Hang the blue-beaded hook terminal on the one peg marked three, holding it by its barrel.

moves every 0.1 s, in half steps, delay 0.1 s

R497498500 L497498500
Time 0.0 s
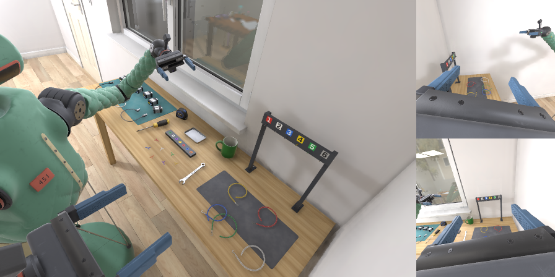C542 R484577293570507571572491431110e373627167 L483598453552507415416521450110e381685545

R497494500 L497494500
R496486499e507494501 L497486500e501484501
R496476499e504480501 L497476500e501474501
R496466499e506470500 L496464499e501464501
R497456500e513468501 L496456499e503456503
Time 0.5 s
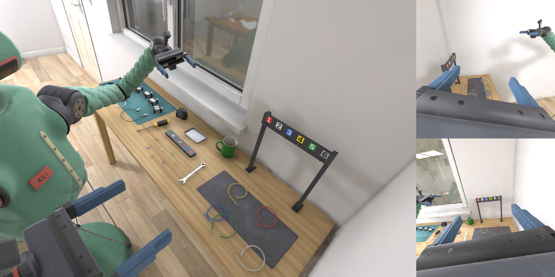C542 R484572293570507571572491431110e373623167 L483593453552507415416520450110e381680545

R499446499e520468500 L497446500e504446504
R497446500e518466501 L499446501e504446504
R497454500e510462501 L499452499e503450503
R497456500e506462500 L497458500e501456501
R496460499e507466501 L497462500e500460500
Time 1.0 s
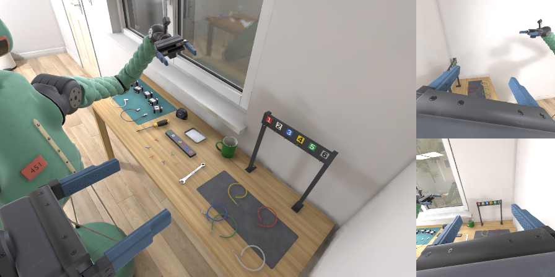C542 R484559293570507571572491431110e375612167 L483580453552507415416520450110e382668546

R497454500e511466500 L497454500e501452501
R497454500e510462501 L497452500e501450501
R497456500e507460501 L497454500e501454501
R496456499e506460500 L497456500e501454501
R496454499e508464500 L496456499e501454501
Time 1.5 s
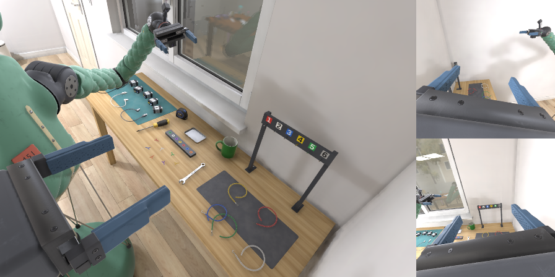C542 R484548293570507571572491431110e375602167 L483569453552507415416520450110e382658546

R497458500e510464501 L496456499e501454501
R499456499e510462501 L497454500e503452503
R497458497e507464501 L497458500e501456501
R496460499e507466501 L497460500e500458500
R497456500e510462501 L497456500e501454501
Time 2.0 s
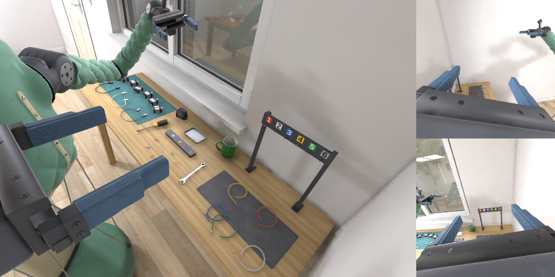C542 R484536293570507571572491431110e374589167 L483557453552507415416520450110e382644546

R497456500e510464501 L497456500e503454503
R496458499e510466501 L497458500e501456501
R496466499e500462500 L497466500e499462499
R497478500e497466500 L496476499e497474497
R496488499e503486500 Le499484499
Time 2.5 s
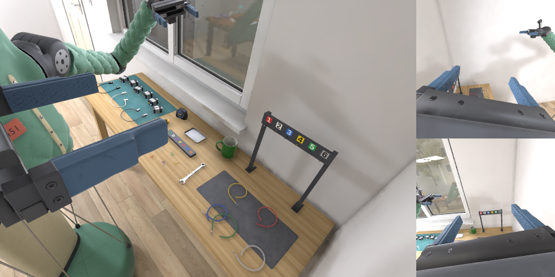C542 R484527293570507571572491431110e373577167 L483548453552507415416520450110e381635545

Re508502500
hold
hold
R497496500
hold
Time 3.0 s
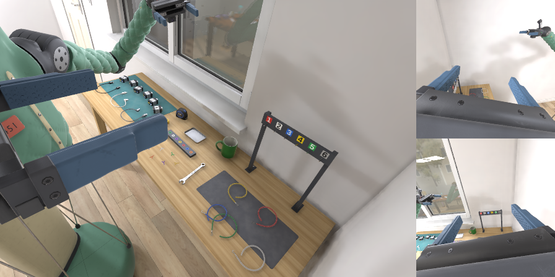C542 R484527293570507571572491431110e373577167 L483548453552507415416520450110e381635545

R496512507496498499500 L503508492
R500534517490496499500 L511526477503500503500
R503558528484494499500 L523546463506500503500
R506574537477490497500 L531562455507500504500
R507590544475488497500 L535574448508500506500
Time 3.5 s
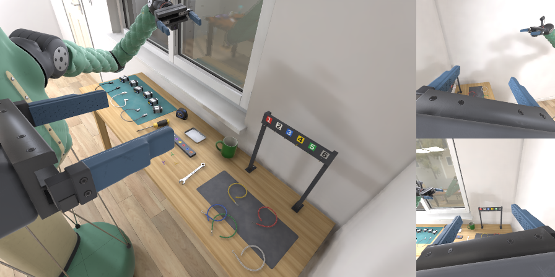C542 R485539299566514573575482436110e378581167 L488557446552511415415520451110e381633546

R507598547472488497500 L538580442508500506500
R506600548470488496500e564544513 L539582441508500506500e511440523
R506600548470488496500 L537582441510500507500
R506600548469486497500 L537582441510500507500
R507600547469486497500 L537582441510500507500
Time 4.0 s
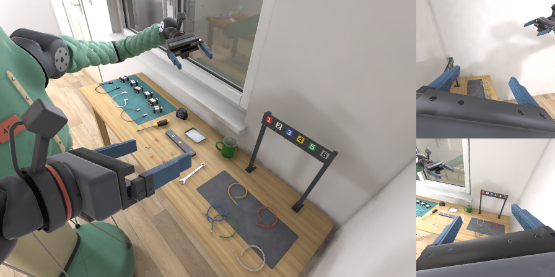C542 R488567312558533574580464453110e394593171 L500580430550521416414519453110e384617552

R507582538475490497500 L531568452508500506500
R504556524482494499500 L520546469504498504500e535432510
R500542520484494499500 L513536476504498504500e535488499
R499540518484494499500 L508532477506500503500e542534486
R501544521484494499460e540522517 L514536475506500503460e549568476
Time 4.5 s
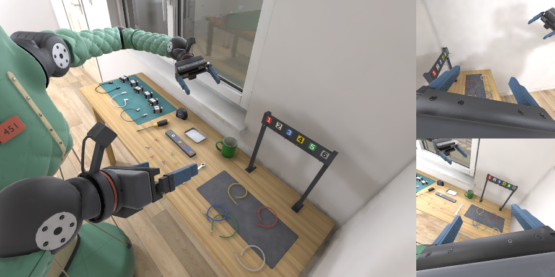C542 R490584320554545571583454467110e407602175 L507595420549528418413518454110e394605554

R507562530479492499460e552528524 L524552465507500504460e561588465
R511580537473488496460 L532566453508500506460
R514594540467486496460 L538576445510500507460
R514598540466486497460 L538580442510500507460
R513598541465486496466 L537582441511500508477
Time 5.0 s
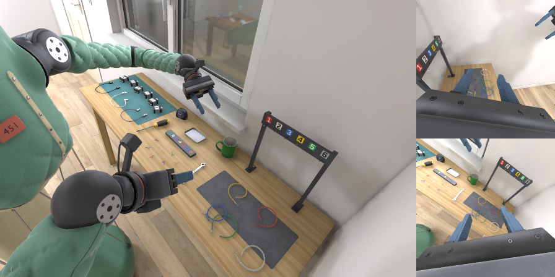C542 R494607330548561563583446489044e422612184 L517614407547537420412516455033e410628542

R510594541465486496500e574538551 L534584441511500508500
R511590540465486496500e572532552 L534582443511500508500
R513592538465486496500e571532556 L535586442513500510500
R516590535465486496500 L537584443514500508500
R517586534465486496500 L537584443514500508500
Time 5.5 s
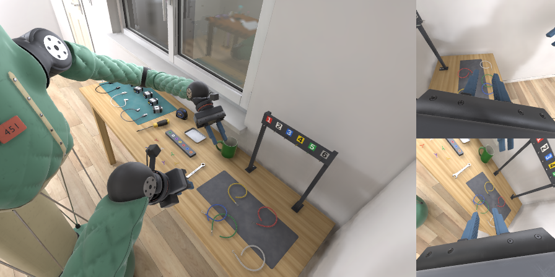C542 R498633341543577547580444519030e441621198 L528638391543549424410513458030e427647526

R517582534465484496500 L535584442514500511500
R517580531465484496500 L534584443514500511500
R517578531465486496500 L535586445516498510500
R518574530465486496500 L534584446517498511500
R518572530465486496500 L534588443518500513500
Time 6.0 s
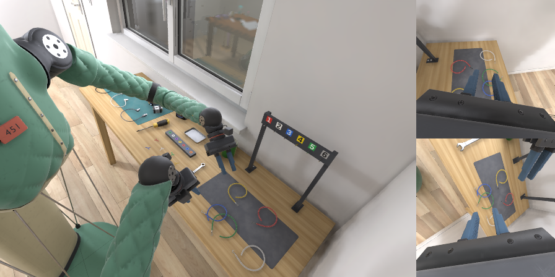C542 R504656350541588525573452549030e456627215 L538663376537564432409509459030e440659507

R520568525465486496500 L532586448518500513500
R520568525465486496500 L531588446520500514500
R521564524466486494500 L531586449523500514500
R520562523465486496500 L525580455523500514500
R521558521465486496500 L520570463521500516500
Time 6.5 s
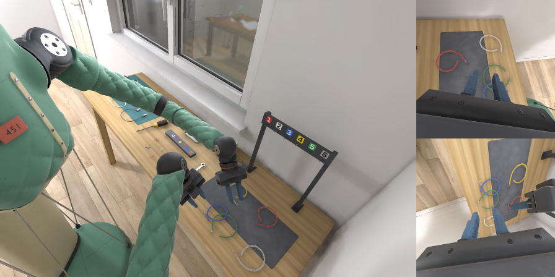C542 R511676357543590500563470572030e469629233 L548687362527580446408504461030e454664488

R523554523465484496500 L514554475520500514500
R521554521465484496500 L508538483516500510500
R520548520467486496500 L503524489510500507500
R518538516473488496500e537478557 L501510496507500504500
R514530511479492496500e535466549 L499502496
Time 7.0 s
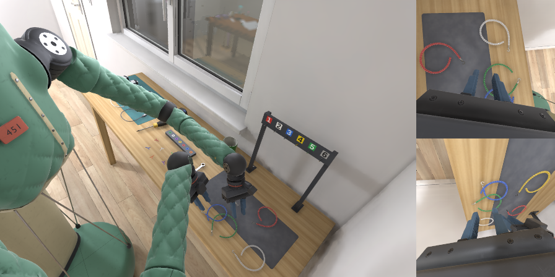C542 R517690363548585479551492585030e480626250 L551698358518588456408500462030e461663479

R511520508483494497500e530468541
R507512504489494500500e518482530
R504506501494496500500e509494514
R500502500
hold
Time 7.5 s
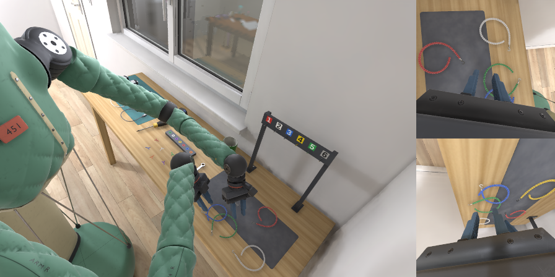C542 R519694364550582473548500588030e485621257 L550698358518588456408500462030e461663479

R499498499500500500500
hold
R497496500
R497496500
hold
R496494499 L496496496
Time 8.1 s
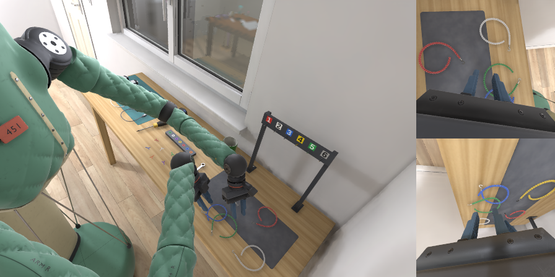C542 R520694364550582473548500588030e485621257 L550698358518588456408500461030e461663479

L496494496
hold
hold
R496498499500500500486 L499500499500500500488
R493506501501502501500e503498508 L497512500500498500500
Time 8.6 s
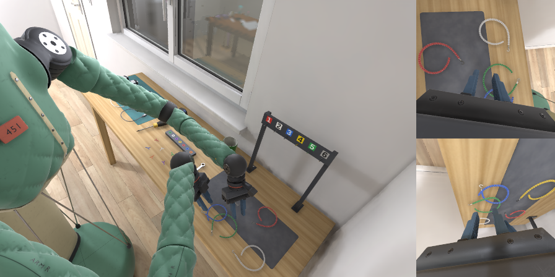C542 R519694364550582473548500588025e485621257 L550698357518588456408500462027e461663479

R492518503501506501500e509492514 L494524500500496500500
R490528504501508504500e510494518 L492534500501494501500
R489534503503510506500e503510517 L493536501501492499500
R490532501504512507500 L497526500501494499500
R493528499504510507500 L496518499500496500500
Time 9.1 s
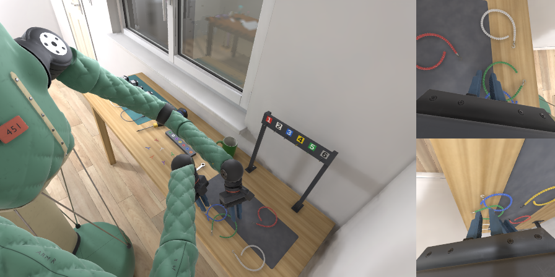C542 R517702366544585471555500584016e486622260 L549707358520588458410500457018e458667478

R497520497504508504500 L497512497
R497516497503506503500 L497506500500498500500
R499508499501504501500
R499502499 L499498499
hold
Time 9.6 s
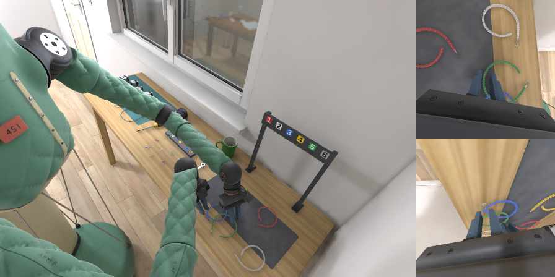C542 R517706365541586470559500581016e485625261 L549709358521588458411500455018e457668478

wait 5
R500498497
hold
hold
hold
R499498499
R500502497 L499500499
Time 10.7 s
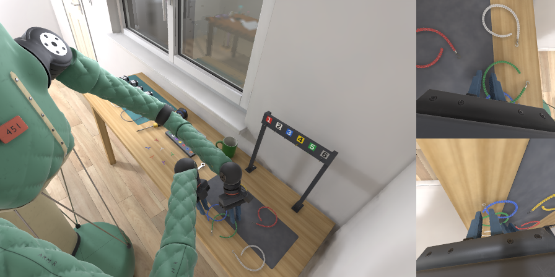C542 R517706365541586470559500581016e485625261 L549709358521588458411500455018e457668478

R501506496 L500502500
R501508496 L497504500
R501508496 L497504500
R500506497 L499502499
R500502497 L499502499
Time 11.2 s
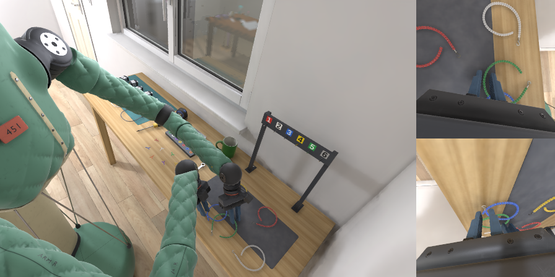C542 R518709365541586470559500581016e484626261 L549710358521588458411500455018e457668478

L497502497
R499498499 L497502497
L499502499
L497502500
L499496499
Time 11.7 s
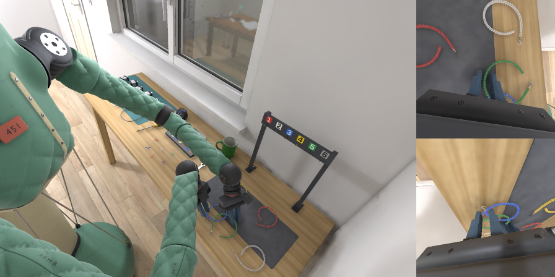C542 R518709365541586470559500581016e484626261 L549712358521588458411500455019e456668478

hold
hold
L496498499
hold
hold
R499498499
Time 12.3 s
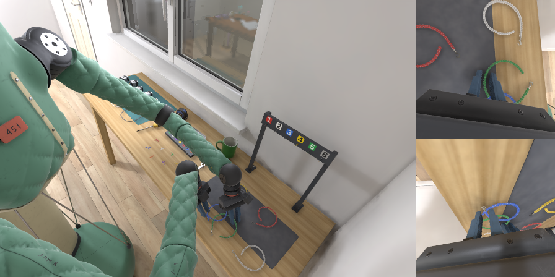C542 R518709365541586470559500581016e484626261 L549712358521588458411500455019e456668478

R500500497500500500484 L499496499500500500482
hold
hold
hold
hold
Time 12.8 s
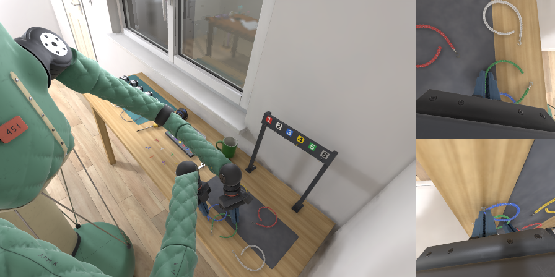C542 R519709364541586470559500581002e484626261 L549711358521588458411500455005e456668478

hold
R497496497
R493494493501502499500
R489492486503502500500
R483490477506504500500
R480486472506506500500
R477482469508508500500
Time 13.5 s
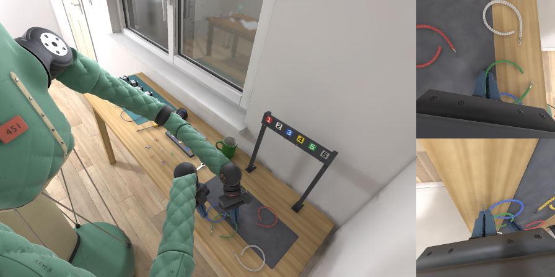C542 R516708360540587472561497579002e482626255 L549711358521588458411500455005e456668478

R477482469510508501500
R480484472508508500500
R484486476507506501500
R489488480506506500500
R493490487
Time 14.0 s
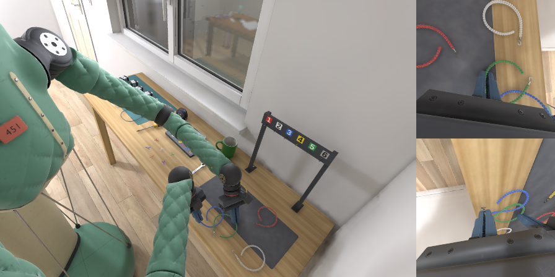C542 R511704353538590476566492574002e478625245 L549711358521588458411500455005e456668478

R494494494503502500500
R497496497
R499498499500500500500
hold
hold
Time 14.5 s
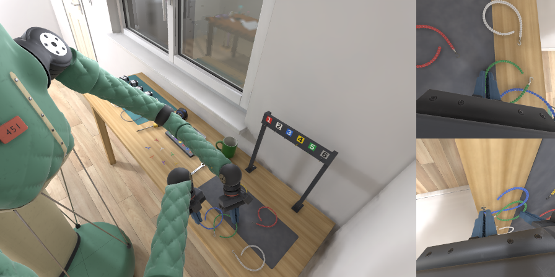C542 R511704353537590477567491574002e477625244 L549711358521588458411500455005e456668478

hold
R494494489503502500500
R490492479506504500500
R486490469508508500500
R484486462511510500500
R483480455514514500500
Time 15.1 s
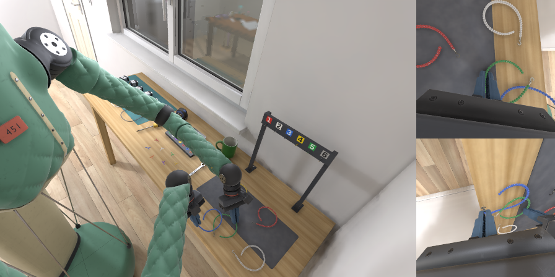C542 R509702348536591479570488570002e473625235 L549711358521588458411500455005e456668478

R484476456517516500500
R489470460521518501500
R494466466524522501500
R499464473524522501500
R501460479524522501500
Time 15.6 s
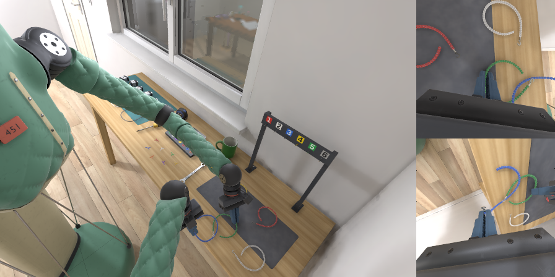C542 R507695337533594491581477553002e462624219 L549711358521588458411500455005e456668478

R501456482525524500500
R500456486525522500500
R500458489524520501500
R500464494520518500500
R500472497514514500500
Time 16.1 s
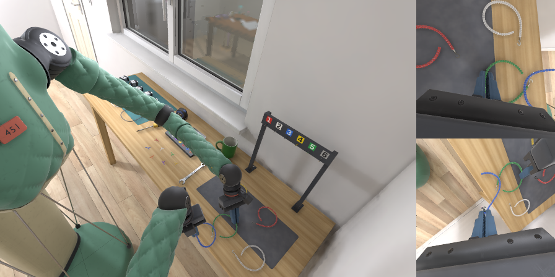C542 R508684333531595506590468529002e452622209 L549711358521588458411500455005e456668478

R500480497508508500500
R500488500506504500500
hold
hold
hold
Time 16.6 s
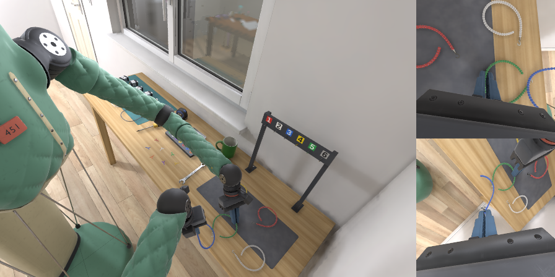C542 R508681332532594511592467522002e451622207 L549711358521588458411500455005e456668478

hold
R497498503
R497498506
hold
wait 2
R499478501503504500500 L499498501500500500517
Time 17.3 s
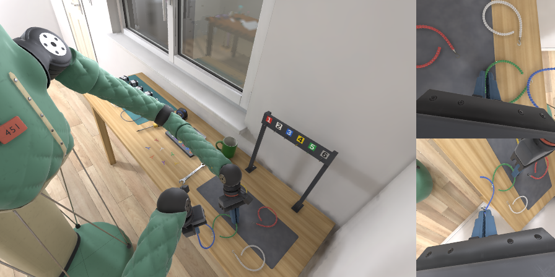C542 R508681333532594511592467522002e451622208 L549711358521588458411500455005e456668478

R499454504508508500500
R500428506513512501500
R503412508516514501500 L496494501
R511398514520518500500 L490480507
R520394523525522500500e511476500 L484462516
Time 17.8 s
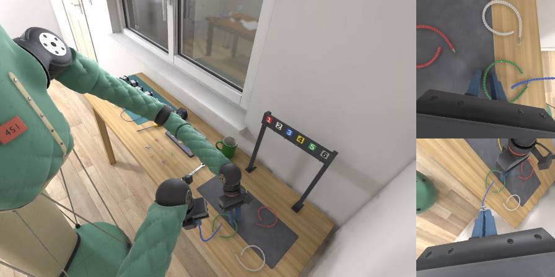C542 R509662334533593519594465507002e451618205 L549710358521588458411500455022e456668479

R528402531527524501500e518482510 L473446530
R537412540527524501500e525492520 L460438540
R548426548528526500500 L448438550
R558438558528526500500 L439440555
R569450564528524500500 L434442561
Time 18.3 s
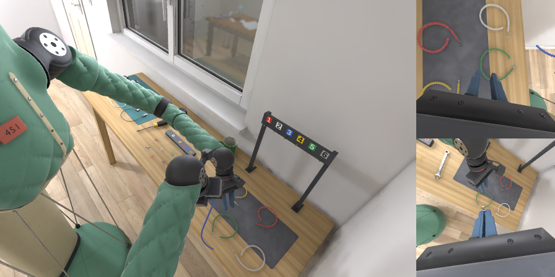C542 R521640346538586534592469475002e458616211 L537695369521588458411500455022e451663493

R574464568527524499500 L432448562
R579474571527524499500 L431452564
R581482572525522500500 L431454564
R584486572523522500500 L428456564
R582490571521520499500 L429458562
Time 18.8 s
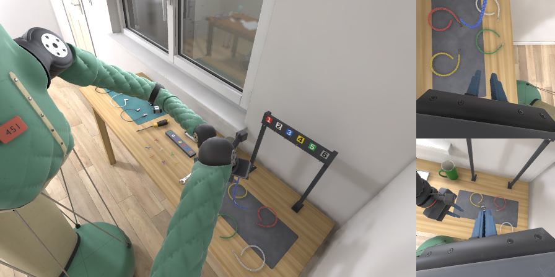C542 R543633365545577544584480450002e470623229 L519682386521588458411500455022e438654513

R582496571521520499500e538528578 L435464557
R582498571521520499500 L442470547
R584498569521518499500 L453476538
R582500568521518499500 L465480530
R574502562518518499500 L476486516
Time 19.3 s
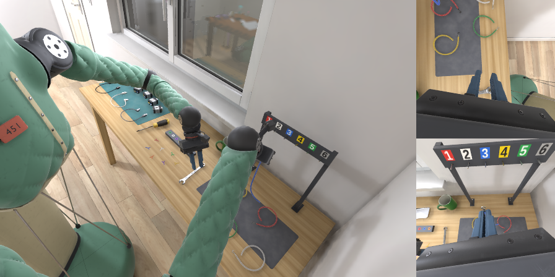C542 R566633385553569550574492433002e479630251 L505675399521588458411500455022e427644528

R562498551516516499500 L486492509
R550496541513512499500 L492494503
R535496530510508499500
R521498518507506499500
R513498510504504499500
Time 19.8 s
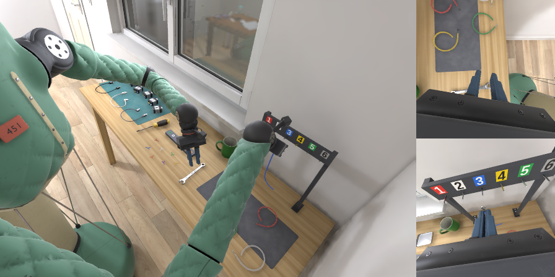C542 R579633396557563552567500426002e482632263 L503674401521588458411500455022e425643529

R504496504
hold
hold
hold
hold
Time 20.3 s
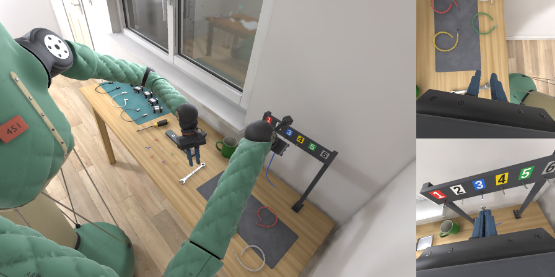C542 R580633397558562552566500425002e483633265 L503674400521588458411500455022e425643529

hold
R497496494
R496496493
hold
hold
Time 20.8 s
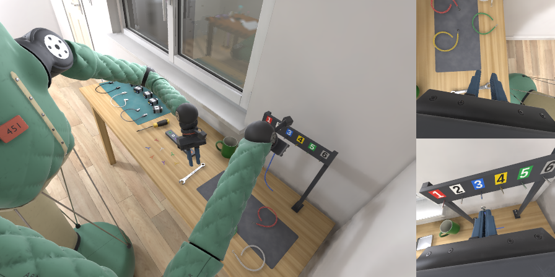C542 R580633396558562552566500425002e483633265 L503674400521588458411500455022e425643529

hold
hold
hold
hold
hold
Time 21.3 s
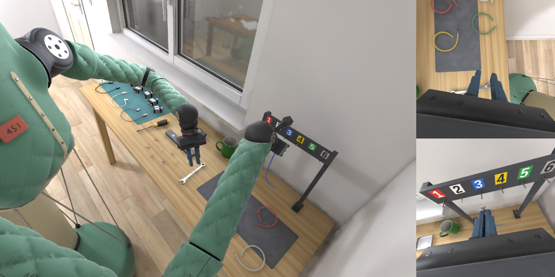C542 R580633396558563552566500425002e483633265 L503674400521588458411500455022e425643529

hold
hold
hold
hold
hold
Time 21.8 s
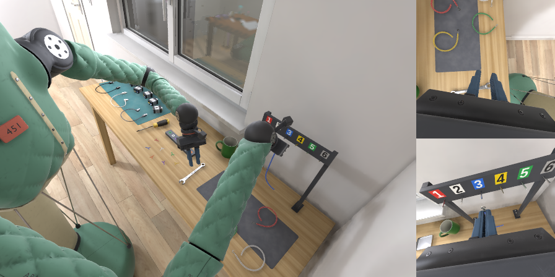C542 R580633396558563552566500425002e483633265 L503674400521588458411500455022e425643529

hold
hold
hold
hold
hold
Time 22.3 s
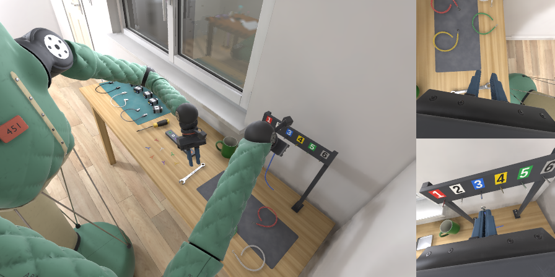C542 R580633396558563552566500425002e483633265 L503674400521588458411500455022e425643529

hold
hold
hold
hold
hold
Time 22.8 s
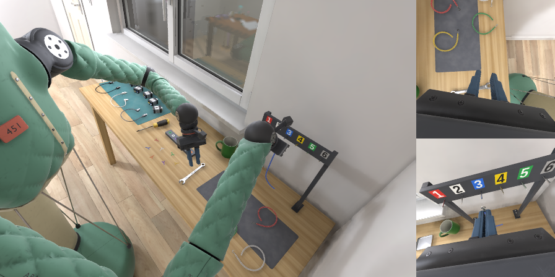C542 R580633396558563552566500425002e483633265 L503674400521588458411500455022e425643529

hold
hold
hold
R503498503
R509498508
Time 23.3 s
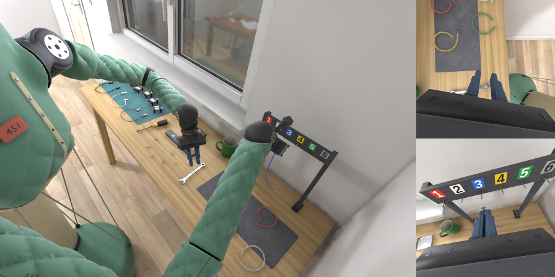C542 R580633396558563552566500425002e483633265 L503674400521588458411500455022e425643529

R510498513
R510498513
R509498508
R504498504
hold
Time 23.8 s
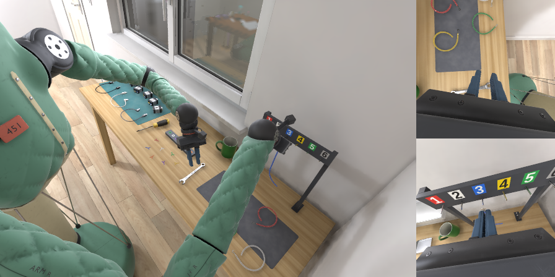C542 R583634400558563552566500425002e484632269 L503674401521588458411500455022e425643529

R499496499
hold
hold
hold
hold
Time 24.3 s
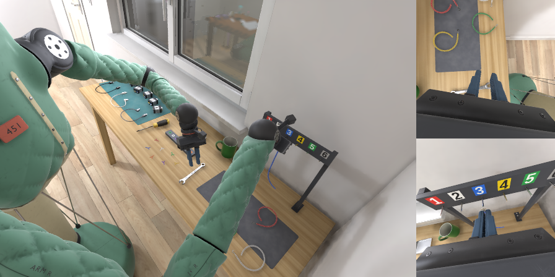C542 R584634400558562552566500425002e484632269 L503674400521588458411500455022e425643529

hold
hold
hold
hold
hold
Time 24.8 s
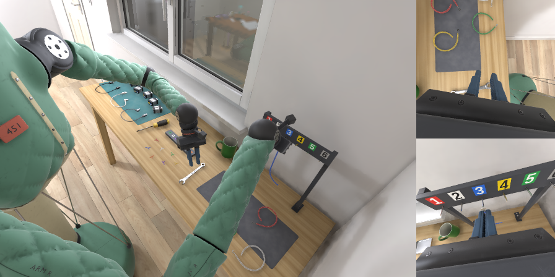C542 R584634400558562552566500425002e484632269 L503674401521588458411500455022e425643529

hold
hold
hold
hold
hold
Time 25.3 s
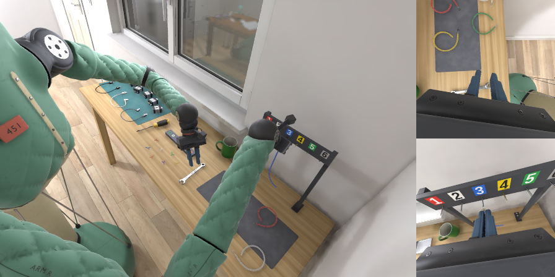C542 R584634400558563552566500425002e484632269 L503674401521588458411500455022e425643529

hold
hold
hold
hold
hold
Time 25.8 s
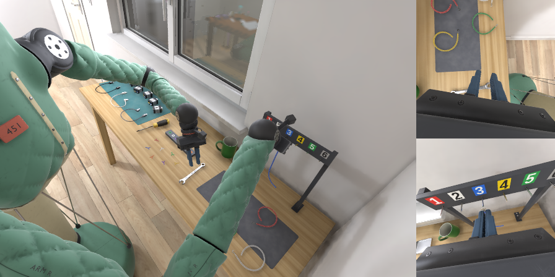C542 R584634400558563552566500425002e484632269 L503674400521588458411500455022e425643529

hold
R499496501
R500496503
R501496504
R504498504
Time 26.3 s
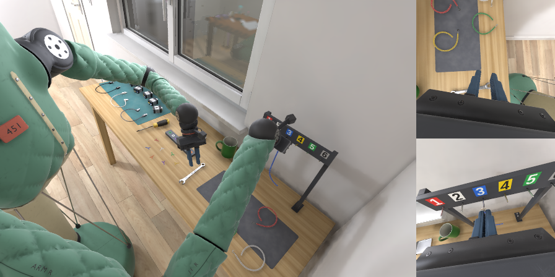C542 R584634401558563552566500425002e485632270 L503674400521588458411500455022e425643529

R506498503501502499500
R506498503501502496500
R504496504504500493500
R504496504508500491500
R504496504510500490500
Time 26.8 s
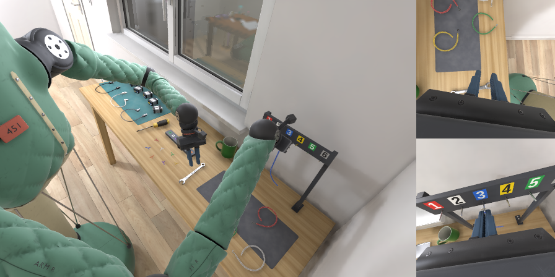C542 R586634403561559553566500425002e485633271 L503674401521588458411500455022e425643529

R504498504508500489500
R503498503507500490500
R501498501506500494500
R500498500
R499498499501500499500
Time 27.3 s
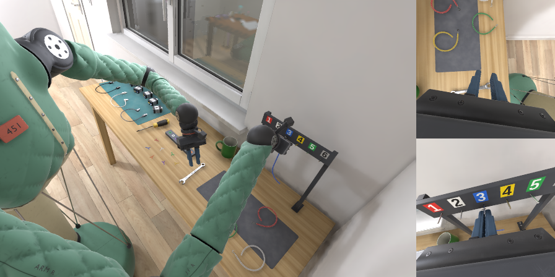C542 R588635404565551557566500425002e482638272 L503674400521588458411500455022e425643529

hold
R497496497
hold
hold
R497496497500500500516
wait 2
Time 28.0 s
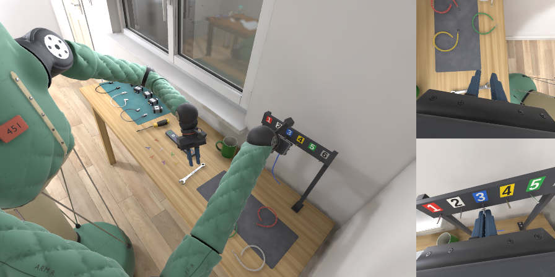C542 R588635404565551557566500425014e482638272 L503674400521588458411500455022e425643529

hold
R494496497500500500522
R489496492
R480496483
R466496469
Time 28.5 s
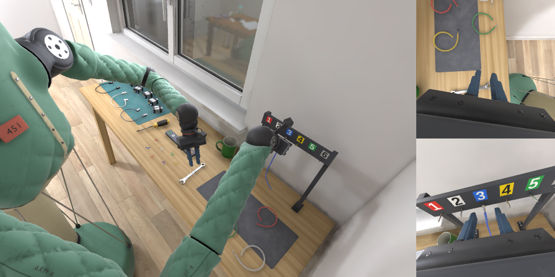C542 R586635402565551557566500425040e481639269 L503674401521588458411500455022e425643529

R453494459
R441492449e476510448
R436490448e474508443
R439488448e474506446
R449488458
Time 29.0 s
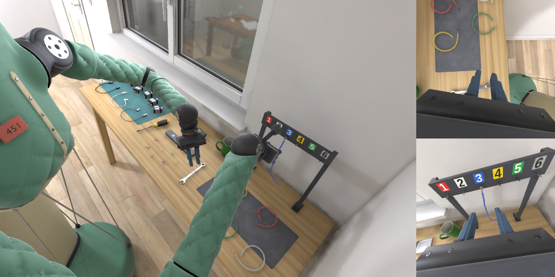C542 R571633389565551557566500425040e474642254 L503674400521588458411500455022e425643529

R466490472
R480496486 L497498500
R490496493
hold
hold
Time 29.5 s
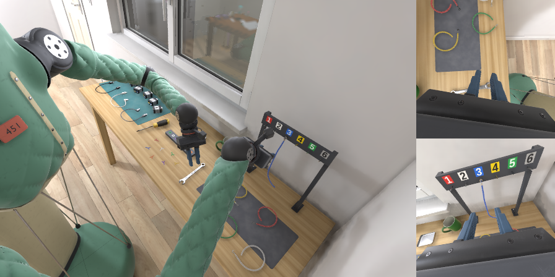C542 R567632385565551557566500425040e472642249 L503674401521588458411500455022e425643529

R497496497
hold
hold
hold
L499498499
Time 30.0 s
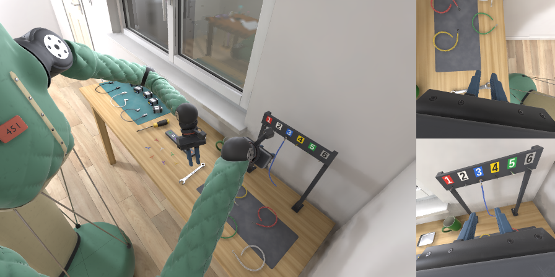C542 R567632385565551557566500425040e471642249 L503674401521588458411500455022e425642529

hold
hold
hold
hold
hold
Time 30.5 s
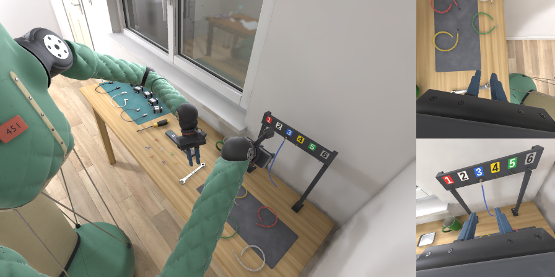C542 R567632385565551557566500425040e472642249 L503674401521588458411500455022e425643529

hold
hold
hold
hold
hold
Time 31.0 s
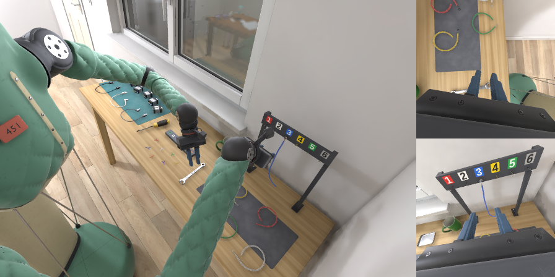C542 R567632385565551557566500425040e472642249 L503674401521588458411500455022e425643529

done
